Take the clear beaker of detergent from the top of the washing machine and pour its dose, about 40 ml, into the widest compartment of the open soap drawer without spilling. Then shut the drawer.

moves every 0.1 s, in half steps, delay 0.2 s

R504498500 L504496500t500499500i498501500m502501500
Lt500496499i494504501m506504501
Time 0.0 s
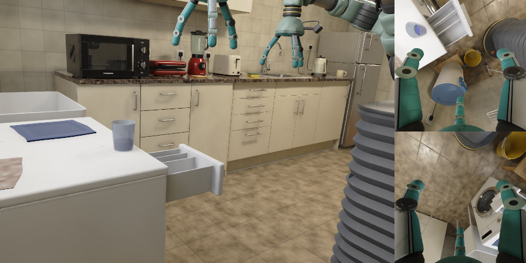C514 R578502525500600500418500442142t500418647i571541647m429541647e647459534 L506491437500600500582500558142t500582647i571459647m429459647e557430387

Li486508504m517510505
Lt500494500i485509504m518510505
Lt500492501i486508503m517510503
Li490506501m511506501
Li492504499m508505499
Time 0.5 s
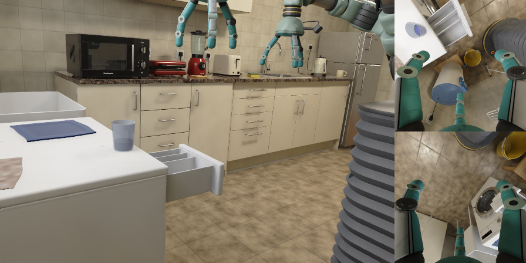C514 R578502525500600500418500442142t500418647i571541647m429541647e647459534 L506491437500600500582500558122t500576646i558467650m445468651e557430388

Li493504499m507504499
Li494504498m506504498
Li494504498m506504498
Li494504497m506503497
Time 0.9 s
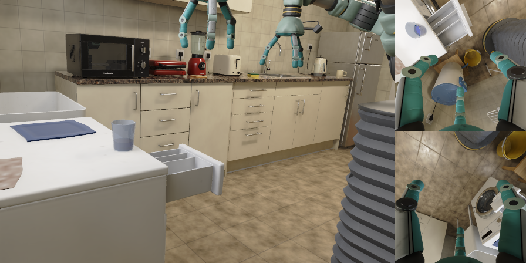C514 R578502525500600500418500442142t500418647i571541647m429541647e647459534 L506491437500600500582500558102t500570647i547473650m456474650e557430388

Li495503498m506503497
hold
Lt500501500
hold
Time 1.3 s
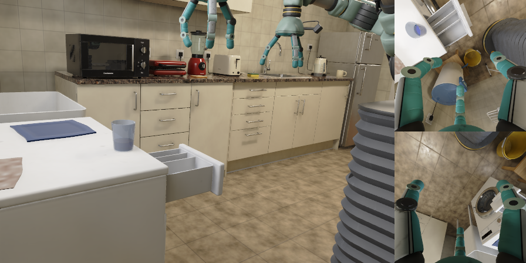C514 R578502525500600500419500442142t500418647i571541647m429541647e647459534 L506491437500600500582500558090t500571647i540477647m464479647e557430388

hold
hold
L506496498
L506494498
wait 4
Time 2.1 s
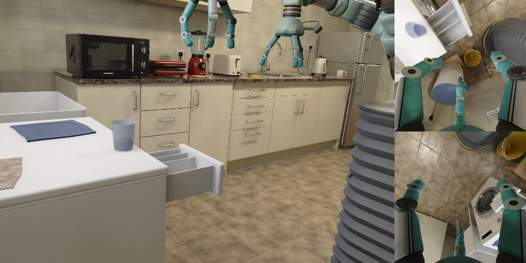C514 R578502525500600500419500442142t500418647i571541647m429541647e647459534 L506490437500600500582500558090t500572647i540477647m464479646e557430387

L504498496
L497498488500496504500
L488500475500494506500
L479502457501488510500
L470508440501484514500
L461512425503480518500
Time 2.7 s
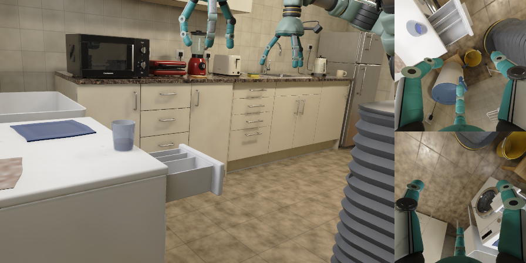C514 R578502525500600500418500442142t500418647i571541647m429541647e647459534 L505491435498600500580501560090t500572647i540477647m464479646e557431385

L454518413503478520500
L449524403504474524500
L447534396504472524500
L446544394506472526500
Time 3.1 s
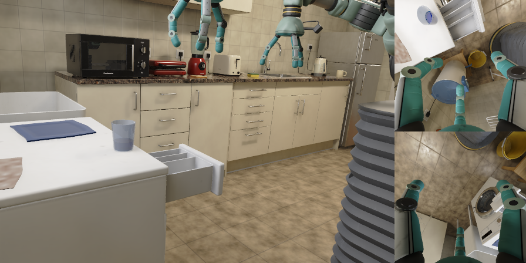C514 R578502525500600500419500442142t500418647i571541647m429541647e647459534 L497493423489599501573507568090t500572647i540477647m464479646e559435375

L447556396508472526500e500564420
L449566405510474525500e498576420
L450576417510476525500e495584426
L453584435512480525500e493588434
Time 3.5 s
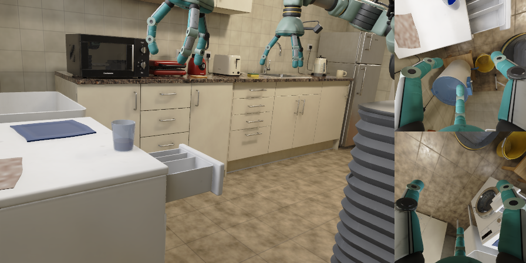C514 R578502525500600500418500442142t500418647i571541647m429541647e647459534 L488501406475597502559514579090t500572647i540477647m464479646e560444361

L455588457514484525500e490592443
L459590483516490525500e485596453
L462588507518494525500e481598463
L466584530520498525500e476598476
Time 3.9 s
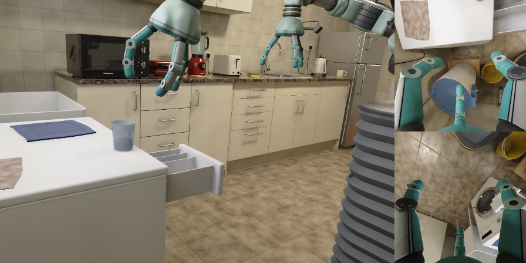C514 R578502525500600500419500442142t500418647i571541647m429541647e647459534 L479515395461592506548515587090t500572647i540478647m464479646e560458350

L472576552522502523500e473596486
L477564572522506523500e470592496
L482552587524510522500e468580506
L487540597523512520500e469572512
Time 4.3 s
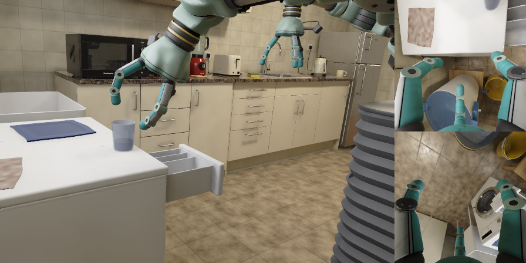C514 R578502525500600500418500442142t500418647i571541647m429541647e647459534 L472530402448584517545510589090t500572647i540478647m464479646e556474346

L491528603521514521500e467566518
L497518602521516519500e469554522
L503508598519516517500e471548522
L506502588517514515500e474540524
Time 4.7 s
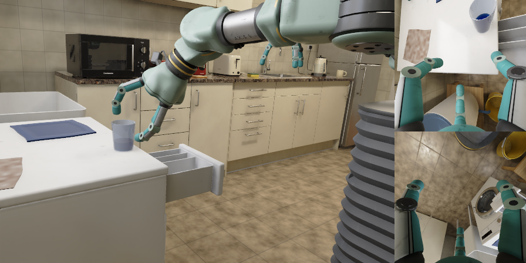C514 R578502525500600500418500442142t500418647i571541647m429541647e647459534 L469536416441576529550505587090t500572647i540478647m464479646e552484348

R504496498 L507494578515512513500
L508494564513512509500
L509494547511510507500
L506494530
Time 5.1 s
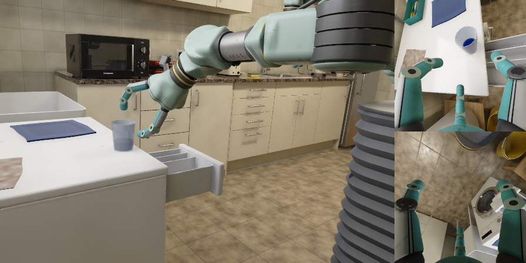C514 R578502525500600500418500442142t500418647i571541647m429541647e647459534 L470537431438567541556502583090t500572647i540478647m464479646e548489351

L505494514
hold
hold
hold
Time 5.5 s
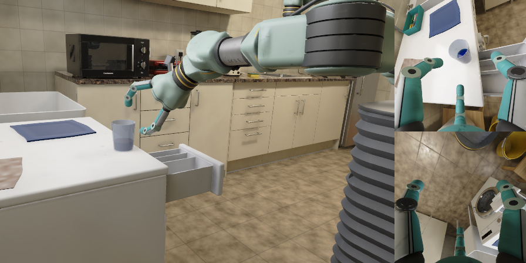C514 R578502525500600500418500442142t500418647i571541647m429541647e647459534 L470536436438564545559500581090t500572647i540478647m464479646e547490352

L496502502t500504500
L484512505
L467528514
L451540521
L442550532
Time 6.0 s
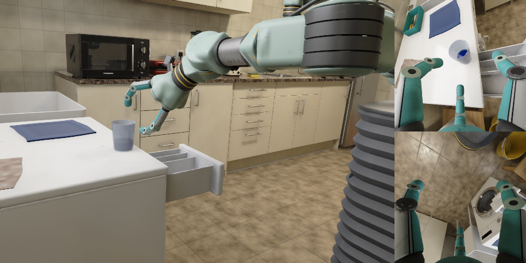C514 R578502525500600500418500442142t500418647i571541647m429541647e647459534 L469537437438564545559500581092t500575647i540478647m464479646e546491354

L440554536
L448552536
L458542529
L471530522
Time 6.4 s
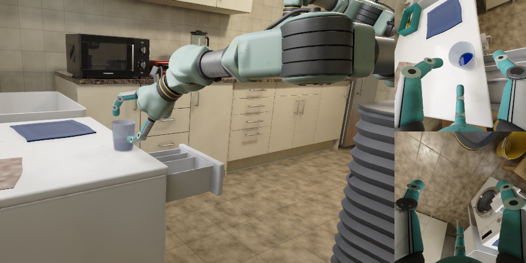C514 R578502525500600500419500442142t500418647i571541647m429541647e647459534 L459546442439565545559500581092t500576647i540478647m464479646e540495363

L479520518
L489512511
hold
hold
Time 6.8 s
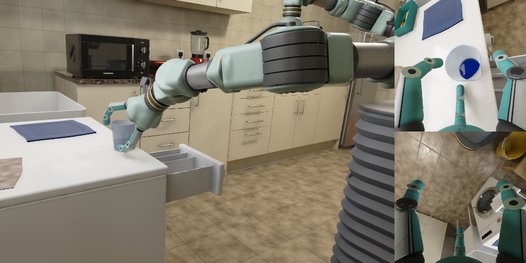C514 R578502525500600500419500442142t500418647i571541647m429541647e647459534 L453552446439565545559500581092t500576647i540478647m464479646e537498369

hold
hold
Lt500490502i496502500m502501501
hold
Lt500490502i496502501
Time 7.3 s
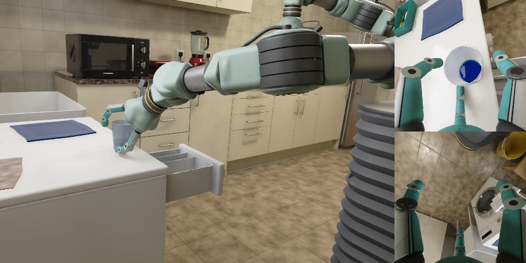C514 R578502525500600500418500442142t500418647i571541647m429541647e647459534 L453552446438564545559500581091t500574647i539478647m465479647e536499369

Lt500490501i497502501m502501501
Lt500492501i497502501m503502501
Lt500493500i496502500
Lt500494500i495502500m504502500
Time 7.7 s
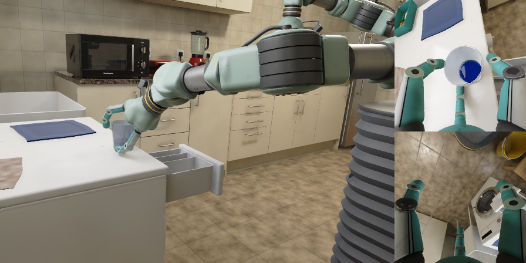C514 R578502525500600500418500442142t500418647i571541647m429541647e647459534 L453552446438564545559500581077t500560650i535480648m467481648e536499369

Li495502500m504502500
Lt500496500i495503500m504503500
Lt500496499i496503499m504503499
Li495503499m504503499
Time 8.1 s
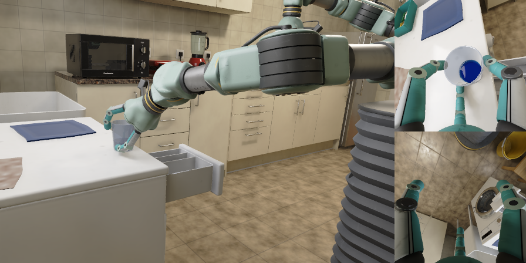C514 R578502525500600500419500442142t500418647i571541647m429541647e647459534 L453552446438564545559500581066t500554649i530483648m471483648e536499369

Lt500497499i495503499m505502499
Lt500496499m504502500
Lt500495499m504502500
L504490500t500494499
L504482500t500492499m504503500
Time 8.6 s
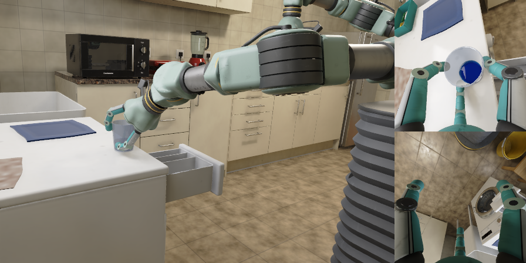C514 R578502525500600500419500442142t500418647i571541647m429541647e647459534 L453552446438564545559500581058t500552648i526484647m476486648e536499369

L506472502500494496500t500490499
L510462503501480488500t500489499
L516456505503466480500
L526452506502456474500
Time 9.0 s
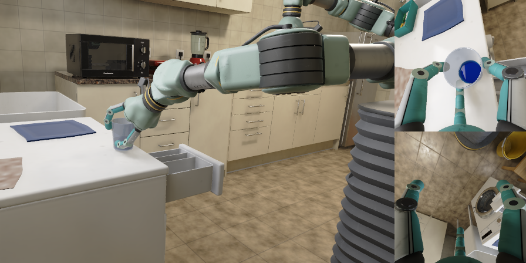C514 R578502525500600500418500442142t500418647i571541647m429541647e647459534 L453550446438565544558499582056t500549647i526483648m476485649e536498369

L535452508502450470500
L545454509502448468500
L555460512504446466500
L565466513504444466500
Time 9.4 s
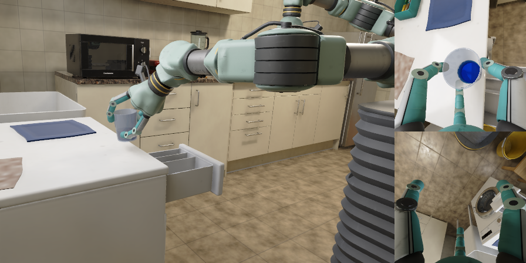C514 R578502525500600500418500442142t500418647i571541647m429541647e647459534 L458543447440575528532490594056t500548647i526482648m477484649e534497373

L573472517502444466500e479488550
L581478518502446466500
L592486520502446466500
L598494519502446466500
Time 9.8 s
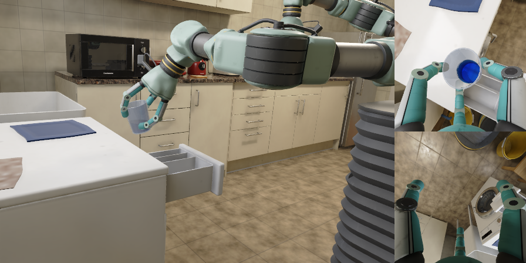C514 R578502525500600500419500442142t500418647i571541647m429541647e647458534 L469539449450586513499485599056t500548647i526482648m477484649e531496380

L604500519502446466500
L606506521502446466500
L606512521502446466500
L606518521502446466500
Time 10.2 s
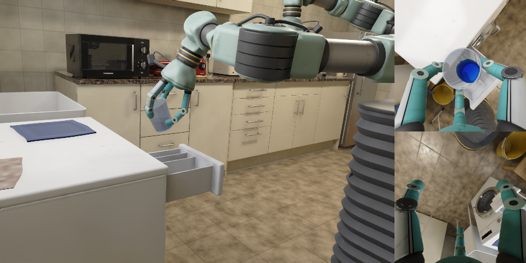C514 R578502525500600500419500442142t500418647i571541647m429541647e647458534 L483539452463593502471486595056t500548647i526482648m477484649e529495386

L597522517502448466500
L587526514502452468500
L567524511502460474500
L549520509503472482500
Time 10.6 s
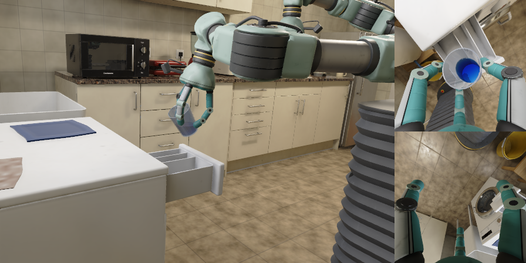C514 R578502525500600500418500442142t500418647i571541647m429541647e647458534 L500542455482598495442494581056t500548647i526482648m477484649e528496391

L528510504501482490500
hold
hold
L504496500500500498500
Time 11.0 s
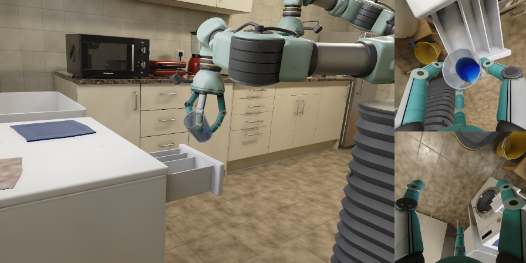C514 R578502525500600500419500442142t500418647i571541647m429541647e647458534 L507546456493600494429500571056t500548647i526482648m477484649e528498392

hold
hold
L502498502506502494500
L500498502509504487500
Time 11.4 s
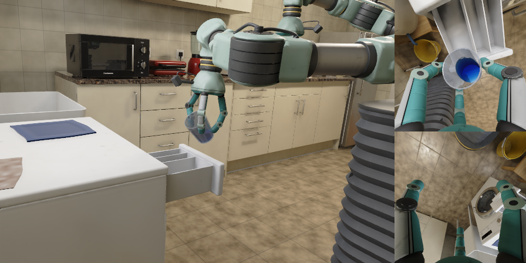C514 R578502525500600500419500442142t500418647i571541647m429541647e647458534 L508546456494600493429501570056t500548647i526482648m477484649e528498393

L496500500517504479500
L496500498522504472500
L494502496528504470500
L496504494528502472500
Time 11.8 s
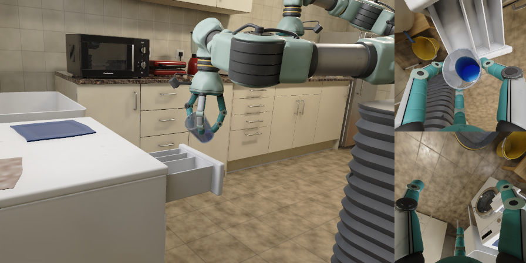C514 R578502525500600500419500442142t500418647i571541647m429541647e647458534 L507547457502600499430502572056t500548647i526482648m477484649e528499391

L496504494526500476500
L498502494525500478500
L498500494523500480500
L498500494521500480500
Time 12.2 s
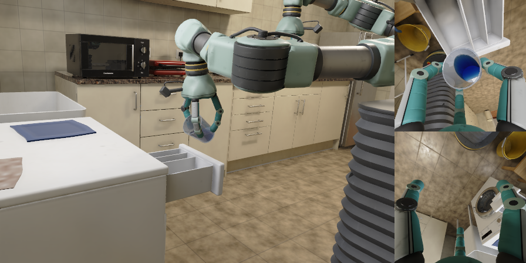C514 R578502525500600500419500442142t500418647i571541647m429541647e647458534 L507548457518597514431502573056t500548647i526482648m477484649e530500386

L495500492521500480500
L495500492521500480500
L495500492521500480500
L495498492521500480500
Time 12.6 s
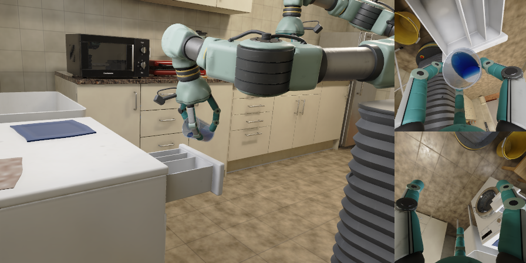C514 R578502525500600500419500442142t500418647i571541647m429541647e647458534 L506548456529592525432501573056t500548647i526482648m477484649e530501384

L497500492521500480500
L497500492521500480500
L495498490521500480500
L495494490521500480500
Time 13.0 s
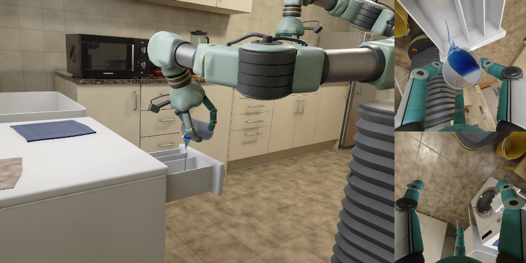C514 R578502525500600500419500442142t500418647i571541647m429541647e647458534 L505549455539585536432501573056t500548647i526482648m477484649e531503383

L495494490521500480500
L495492492521500480500
L493492490523500478500
L493492488524500474500
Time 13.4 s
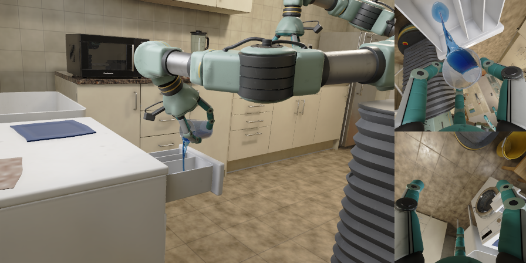C514 R578502525500600500419500442142t500418647i571541647m429541647e647458534 L504548454549574546432499573056t500548647i526482648m477484649e531504383

L493492486528500470500
L491494487530500470500
L493494488528500472500
L495494490523500478500
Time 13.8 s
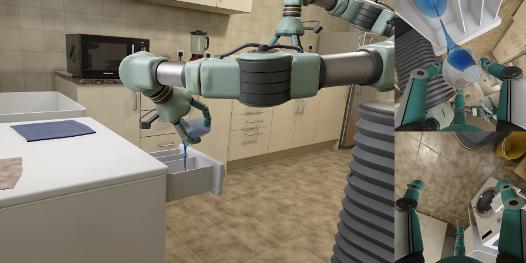C514 R578502525500600500419500442142t500418647i571541647m429541647e647458534 L502547453559560555432500573056t500548647i526482648m477484649e530507387

L500494494515500487500
hold
hold
hold
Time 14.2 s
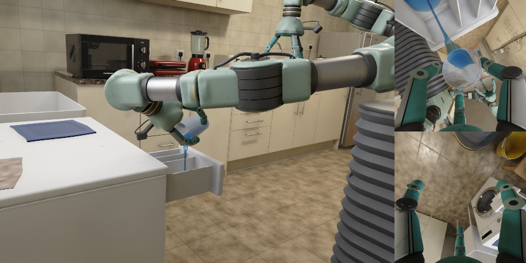C514 R578502525500600500419500442142t500418647i571541647m429541647e647458534 L501546451565545561432498573056t500548647i526482648m477484649e529509392

hold
hold
hold
hold
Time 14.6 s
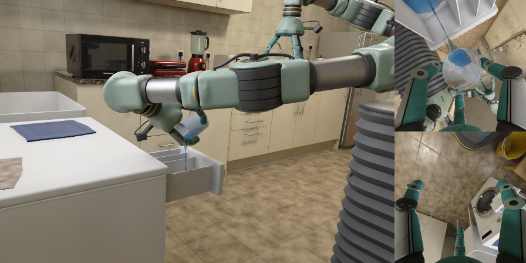C514 R578502525500600500418500442142t500418647i571541647m429541647e647458534 L501546451565545562432498573056t500548647i526482648m477484649e529509392

hold
hold
hold
L508496499
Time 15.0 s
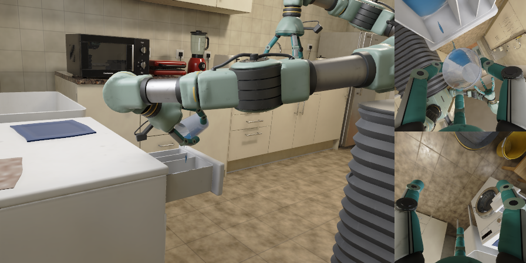C514 R578502525500600500418500442142t500418647i571541647m429541647e647458534 L501546451565545561432498573056t500548647i526482648m477484649e529509392

L510496499
hold
L508496499
hold
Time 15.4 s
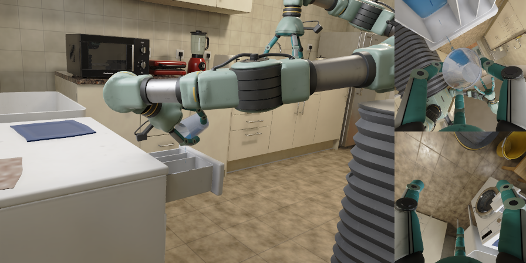C514 R578502525500600500419500442142t500418647i571541647m429541647e647458534 L501546451565545561432498573056t500548647i526482648m477484649e529509392

hold
hold
hold
hold
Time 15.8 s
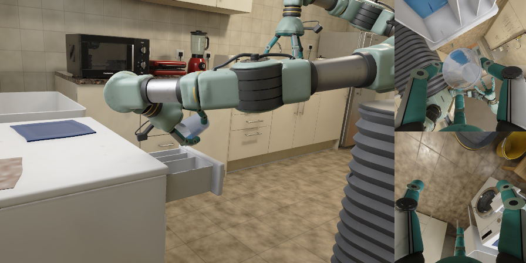C514 R578502525500600500419500442142t500418647i571541647m429541647e647458534 L501546451565545561432498573056t500548647i526482648m477484649e529509392

hold
hold
hold
hold
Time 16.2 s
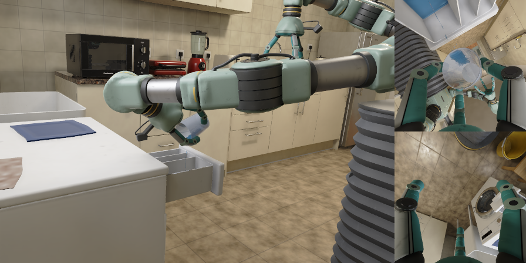C514 R578502525500600500419500442142t500418647i571541647m429541647e647458534 L501546451565545561432498573056t500548647i526482648m477484649e529509392

hold
hold
hold
hold
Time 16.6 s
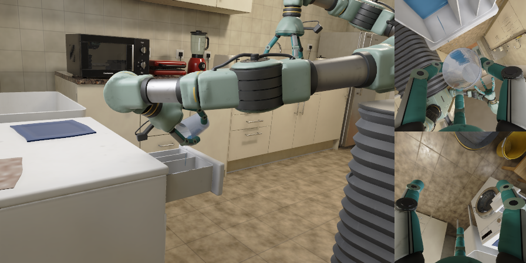C514 R578502525500600500419500442142t500418647i571541647m429541647e647458534 L501546451565545561432498573056t500548647i526482648m477484649e529509392

hold
hold
hold
hold
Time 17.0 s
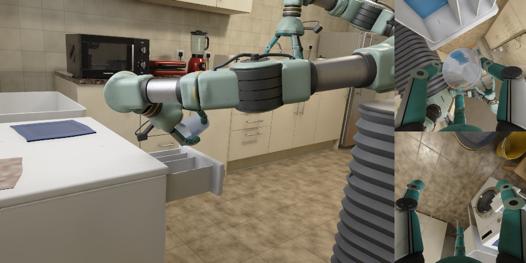C514 R578502525500600500419500442142t500418647i571541647m429541647e647458534 L501546451565545561432498573056t500548647i526482648m477484649e529509392

hold
hold
hold
hold
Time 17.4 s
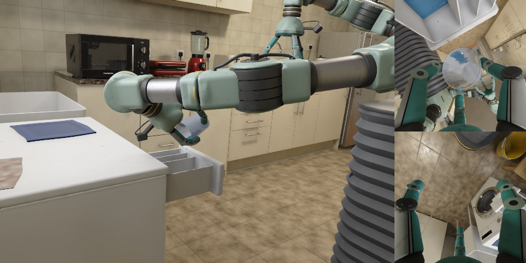C514 R578502525500600500419500442142t500418647i571541647m429541647e647458534 L501546451565545561432498573056t500548647i526482648m477484649e529509392

hold
hold
hold
hold
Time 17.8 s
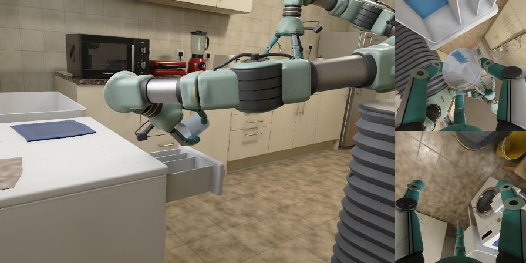C514 R578502525500600500419500442142t500418647i571541647m429541647e647458534 L501546451565545561432498573056t500548647i526482648m477484649e529509392

hold
hold
hold
hold
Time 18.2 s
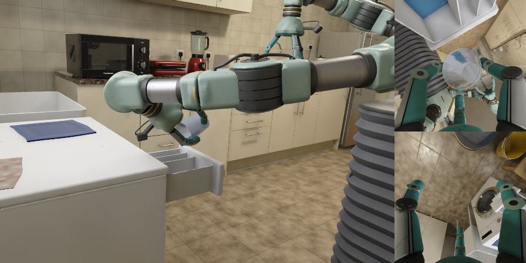C514 R578502525500600500419500442142t500418647i571541647m429541647e647458534 L501546451565545561432498573056t500548647i526482648m477484649e529509392

hold
hold
L506496500498500502500
L508496501494500506500
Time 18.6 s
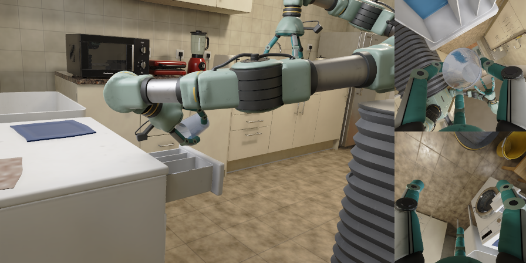C514 R578502525500600500419500442142t500418647i571541647m429541647e647458534 L501546451565545561432498573056t500548647i526482648m477484649e529509392

L510496505489500511500
L517498509477500522500
L521500515466500532500
L525502518457500543500
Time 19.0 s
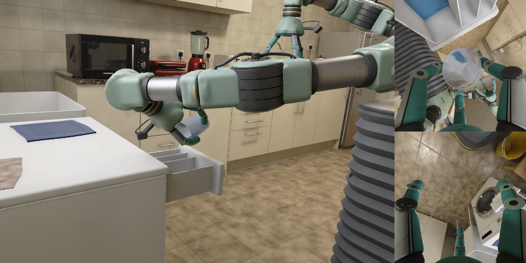C514 R578502525500600500419500442142t500418647i571541647m429541647e647458534 L502546452563549560432499573056t500548647i526482648m477484649e530508389

L525504520453500547500
L523500520452500552500
L521496519452498552500
L519490519452500552500
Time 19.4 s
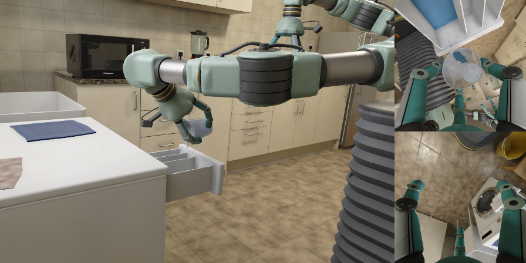C514 R578502525500600500419500442142t500418647i571541647m429541647e647458534 L505548454549575544432501574056t500548647i526482648m477484649e531503383

L519488517451500550500
L517484515451500550500
L513480513453502549500
L488472505463514549500
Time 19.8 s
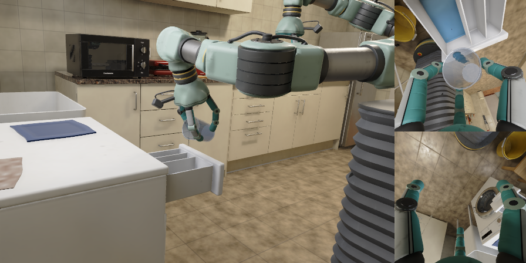C514 R578502525500600500419500442142t500418647i571541647m429541647e647458534 L507548456525595520432502573056t500548647i526482648m477484649e530500386

L460464495477528548500
L429460485487542545500
L410462478493552543500
L398468475495556542500
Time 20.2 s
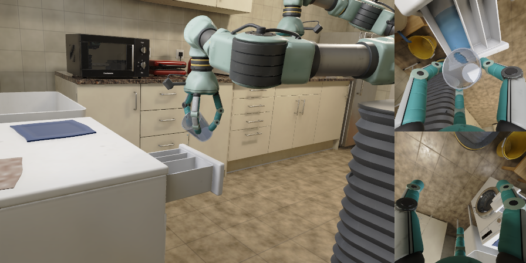C514 R578502525500600500418500442142t500418647i571541647m429541647e647458534 L503544457498600500439498579056t500548647i526482648m477484649e528497391

L394474473497558540500
L394480473497558542500
L394486473497558542500
L400496475497556542500
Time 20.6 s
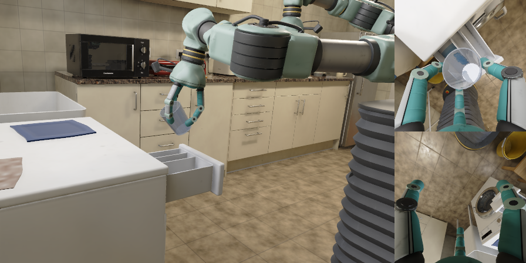C514 R578502525500600500419500442142t500418647i571541647m429541647e647458534 L485540453475597502468490594056t500548647i526482648m477484649e529495387

L404502475497556542500
L416512478497556542500
L424518479497558542500
L437526482497558542500
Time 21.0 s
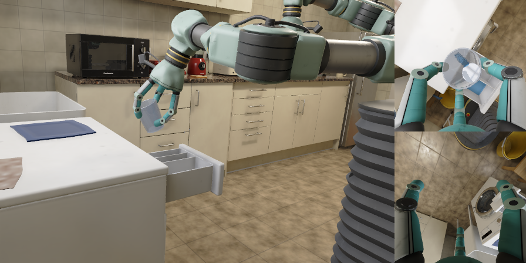C514 R578502525500600500419500442142t500418647i571541647m429541647e647458534 L468539449455589512502488599056t500548647i526482648m477484649e531496381

L447530484497558542500
L459536487499556540500
L471538490499552538500
L481536493498544532500
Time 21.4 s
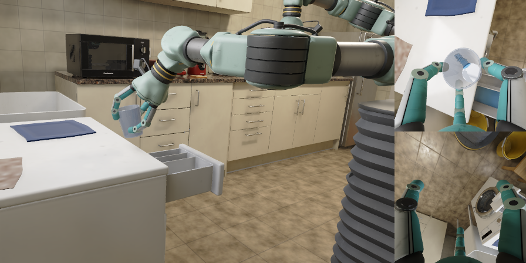C514 R578502525500600500419500442142t500418647i571541647m429541647e647458534 L456544447442577527536495593056t500548647i526482648m477484649e534497374

L492530495500532524500
L498524498501520514500
L500520498
L502512500
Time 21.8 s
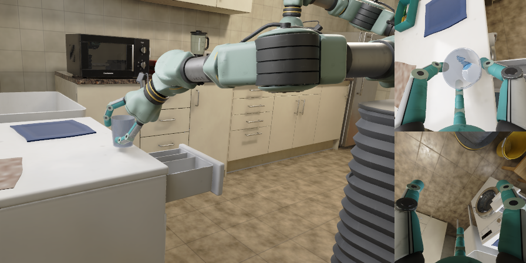C514 R578502525500600500419500442142t500418647i571541647m429541647e647458534 L453550446438567541557503582056t500548647i526482648m477484649e536498370

hold
hold
hold
hold
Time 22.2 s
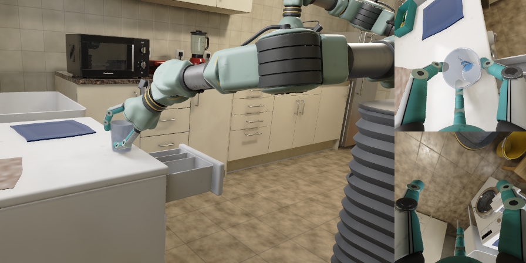C514 R578502525500600500418500442142t500418647i571541647m429541647e647458534 L452552446438566543559504580056t500548647i527481648m477484649e536498370

hold
hold
hold
hold
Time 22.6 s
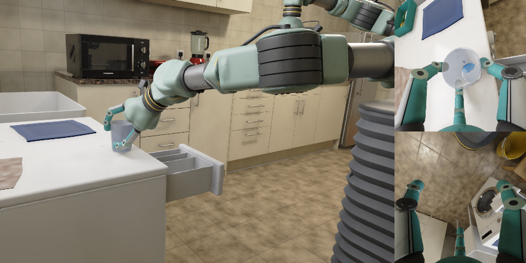C514 R578502525500600500419500442142t500418647i571541647m429541647e647458534 L452552446438566543559504580056t500548647i527481648m477484649e536498370

hold
hold
hold
Lt500509500i504497500m496498500
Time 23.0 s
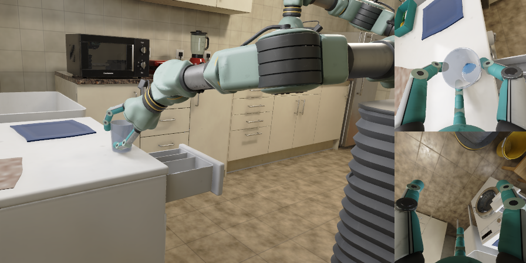C514 R578502525500600500418500442142t500418647i571541647m429541647e647458534 L452552446438566543559504581056t500548647i527481648m477484649e536498370

Lm497498500
Li505497501
Lt500509499i505498500m497499499
Lt500509499i504500499m497500499
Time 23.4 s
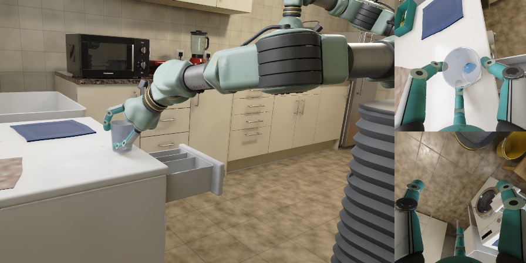C514 R578502525500600500419500442142t500418647i571541647m429541647e647458534 L452553446438566542559504580065t500555647i530479648m475482649e536498370

Li504501499m496500499
Lt500505500i503500499
Lt500503500i504499499m497500499
Lt500503500i504499499m497499499
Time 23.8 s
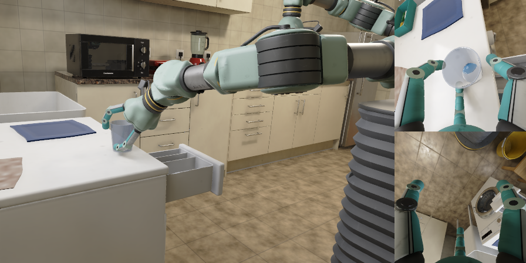C514 R578502525500600500419500442142t500418647i571541647m429541647e647458534 L452553446438566542559504580077t500564647i535479647m471482648e536498370

Lt500503500m497499499
Li502499500m496498500
Lt500502500m496498500
Lt500502500m496498500
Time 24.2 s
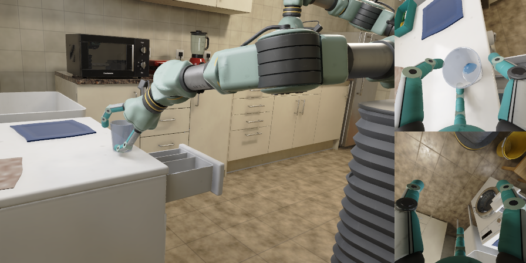C514 R578502525500600500419500442142t500418647i571541647m429541647e647458534 L452553446438566542559504580083t500568647i538478646m468481647e536498370

Lt500502500
Lt500502500
Lt500502500
L500496500t500502500
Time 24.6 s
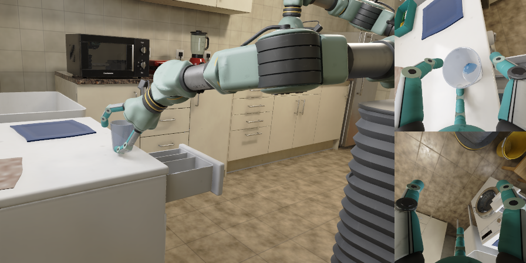C514 R578502525500600500419500442142t500418647i571541647m429541647e647458534 L452553446438566542559504580088t500570647i539478647m464479647e536498370

Lt500502500
Lt500502500
Lt500502500
Lt500503500
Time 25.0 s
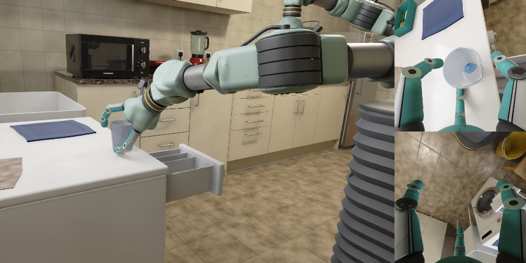C514 R578502525500600500419500442142t500418647i571541647m429541647e647458534 L452553446438566542559504580090t500572647i539478647m464479647e536498370

hold
hold
L512488493t500479500i509495500m488493500
L521478486t500479500
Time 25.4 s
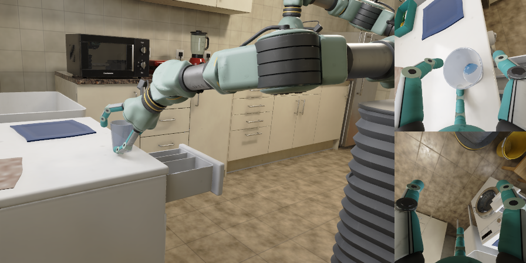C514 R578502525500600500419500442142t500418647i571541647m429541647e647458534 L452553446438566542559504580092t500576647i539478647m464479647e536498370

L540458473
L558440464498500500500e528476448
L579420458494500498500e536470437
L598412465488502495500e536474443
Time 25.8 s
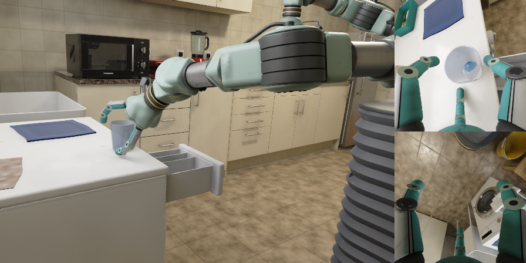C514 R578502525500600500419500442142t500418647i571541647m429541647e647458534 L455549443438566542559504581093t500556647i547473647m453473647e539495364

L612416496477504488500e516486473
L623432531467506484500
L627454567461508481500
L626472587461508481500
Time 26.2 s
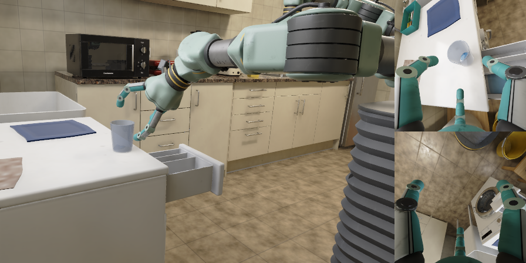C514 R578502525500600500418500442142t500418647i571541647m429541647e647458534 L471536439441571537560508580094t500555647i547473647m452472647e543492358

L621488600463506481500
L620500604465506482500
L616514606465506482500
L614528606465506482500
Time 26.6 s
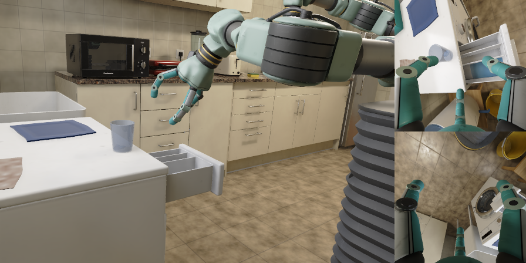C514 R578502525500600500418500442142t500418647i571541647m429541647e647459534 L491533452450584523565518574094t500555647i547473647m452472647e534496374

L607546603463506483500e459494663
L601564597461506481500e471480662
L586586584461506481500e485478653
Re494500496 L571606569461506481500e496498641
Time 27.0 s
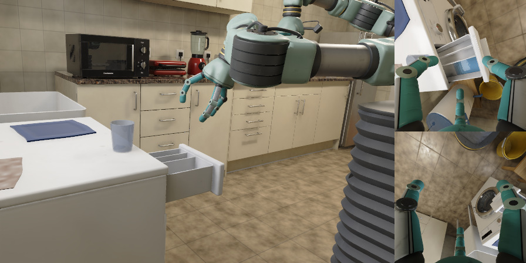C514 R578502525500600500419500442142t500418647i571541647m429541647e647459534 L509539469459591507570526567094t500555647i547473647m452472647e527496400

L550626549463506483500e502516620
L532638532467504484500
L515634515477504490500
L506620504
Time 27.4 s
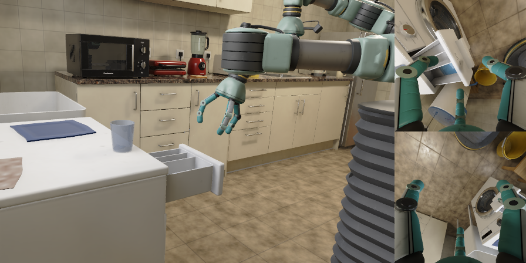C514 R578502525500600500418500442142t500418647i571541647m429541647e647459534 L520557480469594487575533558094t500555647i547473647m452472647e526497420

L502590496
L500560494
L500530498
L500512500
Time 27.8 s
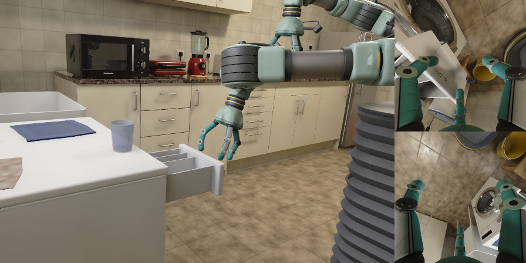C514 R578502525500600500419500442142t500418647i571541647m429541647e647458533 L521576481472594480577534554094t500555647i547473647m452472647e527506424

hold
hold
hold
hold
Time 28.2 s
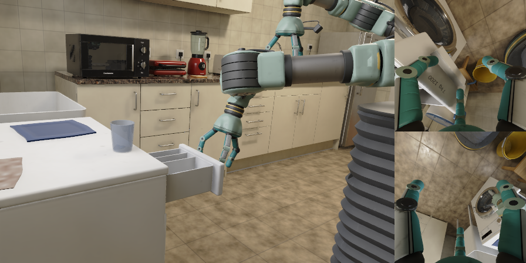C514 R578502525500600500418500442142t500418647i571541647m429541647e647459533 L520579481472594480577534554094t500555647i547473647m452472647e528507424

L495496492
L487496487
L474496478
L464496472
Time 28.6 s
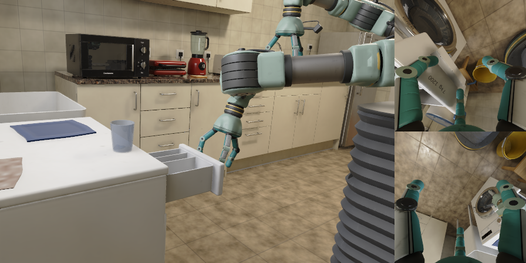C514 R578502525500600500418500442142t500418647i571541647m429541647e647459533 L520579480472594480577534554094t500555647i547473647m452472647e527507423

L453496465
L443496458
L430498447
L420498440
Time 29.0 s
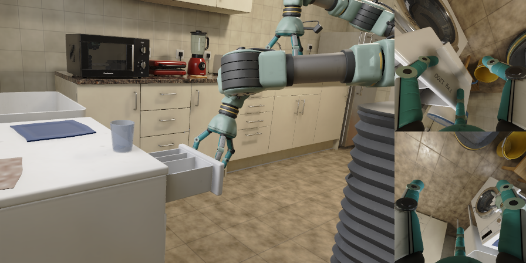C514 R578502525500600500419500442142t500418647i571541647m429541647e647459533 L514579476472594480577534554094t500555647i547473647m452473647e527506418

L411498434i500499500
L409496432
L409496432
L413496434m501498499
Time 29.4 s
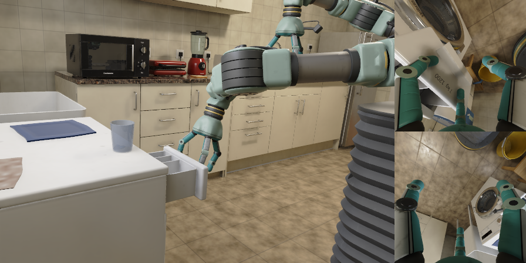C514 R578502525500600500419500442142t500418647i571541647m429541647e647459533 L500579466472594480577534554094t500555647i548473647m452473647e526505409

L422496441
L432496449
L445496460i500499500m500498500
L456496467
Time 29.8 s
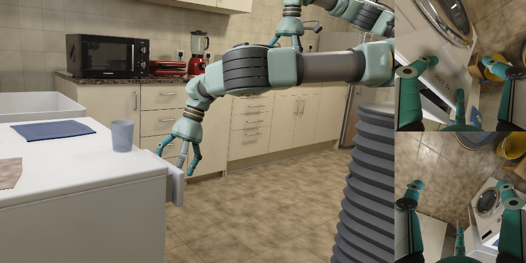C514 R578502525500600500419500442142t500418647i571541647m429541647e647459534 L486579456472594480577534554093t500555647i547473647m453473646e527504403

L466496474
L475496480
L483496483i501498500m500496500
Li501496500
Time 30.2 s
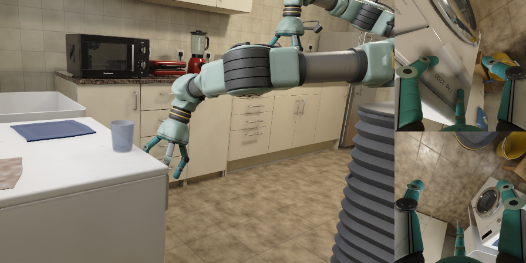C514 R578502525500600500418500442142t500418647i571541647m429541647e647459534 L479579451472594480577534554092t500555647i547475647m452475646e527504402

Li502494500m500493501
L491500491i502492500m499492501
R502498498 Li503491500m499491501
Lm499490500
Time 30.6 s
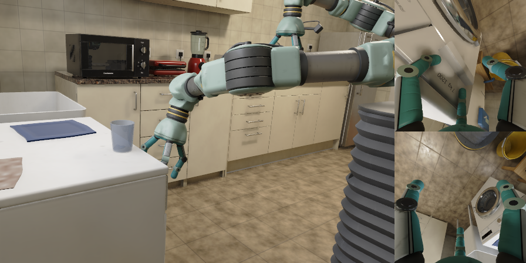C514 R578502525500600500418500442142t500418647i571541647m429541647e646459533 L478578451472594480577534554090t500555647i547479646m452479646e527504402

L493500490i504489500m499489500
L500500496m498488500
L510500501i504488500m498487500
L533498512i504487500m498487500
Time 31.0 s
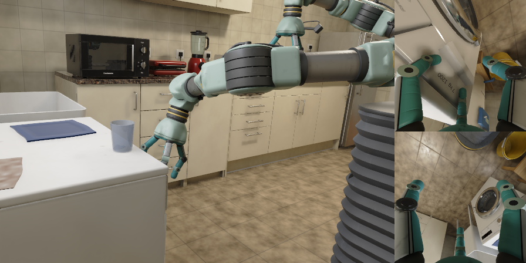C514 R578502525500600500419500442142t500418647i571541647m429541647e646459533 L478578451472594480577534554090t500555647i547478647m452479647e527504402

R502498498 L562494520i504487499m499486499
L592484520i503490499m498489499
L615476512500500500500i499501500m500500499
R508496499 L616470494i498507500m501507500
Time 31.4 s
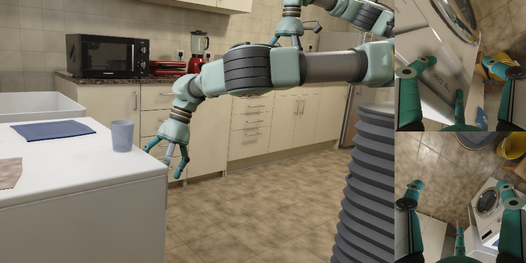C514 R577502525500600500419500442142t500418647i571541647m429541647e646459533 L483579452472594480577534554101t500555647i550466646m452466646e527504401

R506498500 L607468481m501508500
L580472472i498505500m501506501
L556478474
R502498498 L531486482
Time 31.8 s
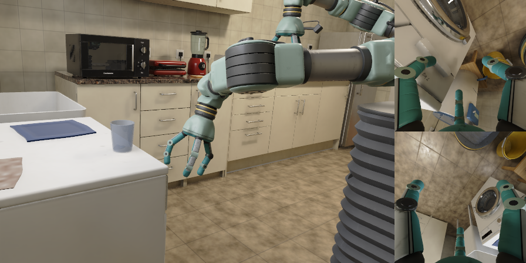C514 R578502525500600500418500442142t500418647i571541647m429541647e647459534 L501574452472594480577535554096t500555647i549471646m452471646e528501395

L515492491
hold
hold
hold
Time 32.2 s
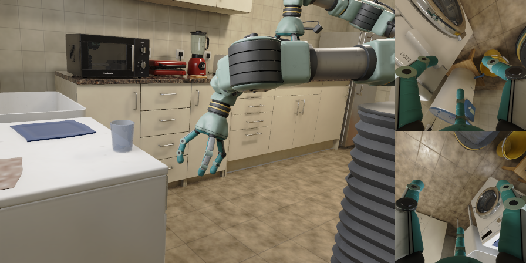C514 R578502525500600500419500442142t500418647i571541647m429541647e647459534 L506573449472594480577534554094t500555647i548472646m452473647e528501392

hold
hold
hold
hold
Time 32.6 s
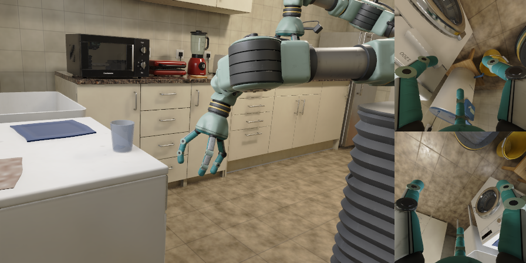C514 R578502525500600500418500442142t500418647i571541647m429541647e647459534 L506573449472594480577534554094t500555647i548472646m453473647e528501392

hold
hold
hold
hold
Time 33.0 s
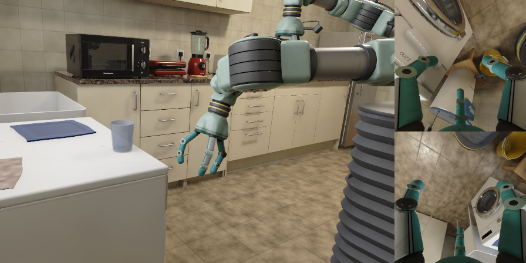C514 R578502525500600500418500442142t500418647i571541647m429541647e647459534 L506573449472594480577534554094t500555647i548472646m453473647e528501392

hold
hold
hold
hold
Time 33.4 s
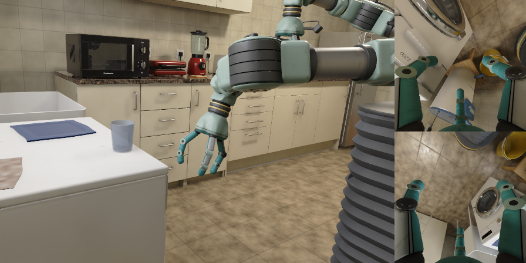C514 R578502525500600500418500442142t500418647i571541647m429541647e647459534 L506573449472594480577534554094t500555647i548472646m453473647e528501392

hold
hold
hold
hold
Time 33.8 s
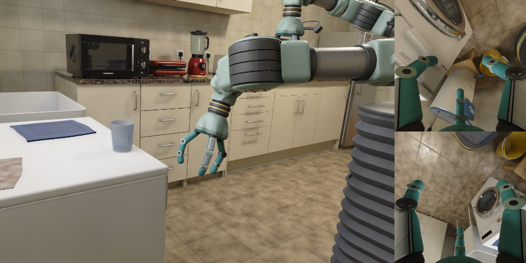C514 R578502525500600500418500442142t500418647i571541647m429541647e647459534 L506573449472594480577534554094t500555647i548472646m453473647e528501392

done
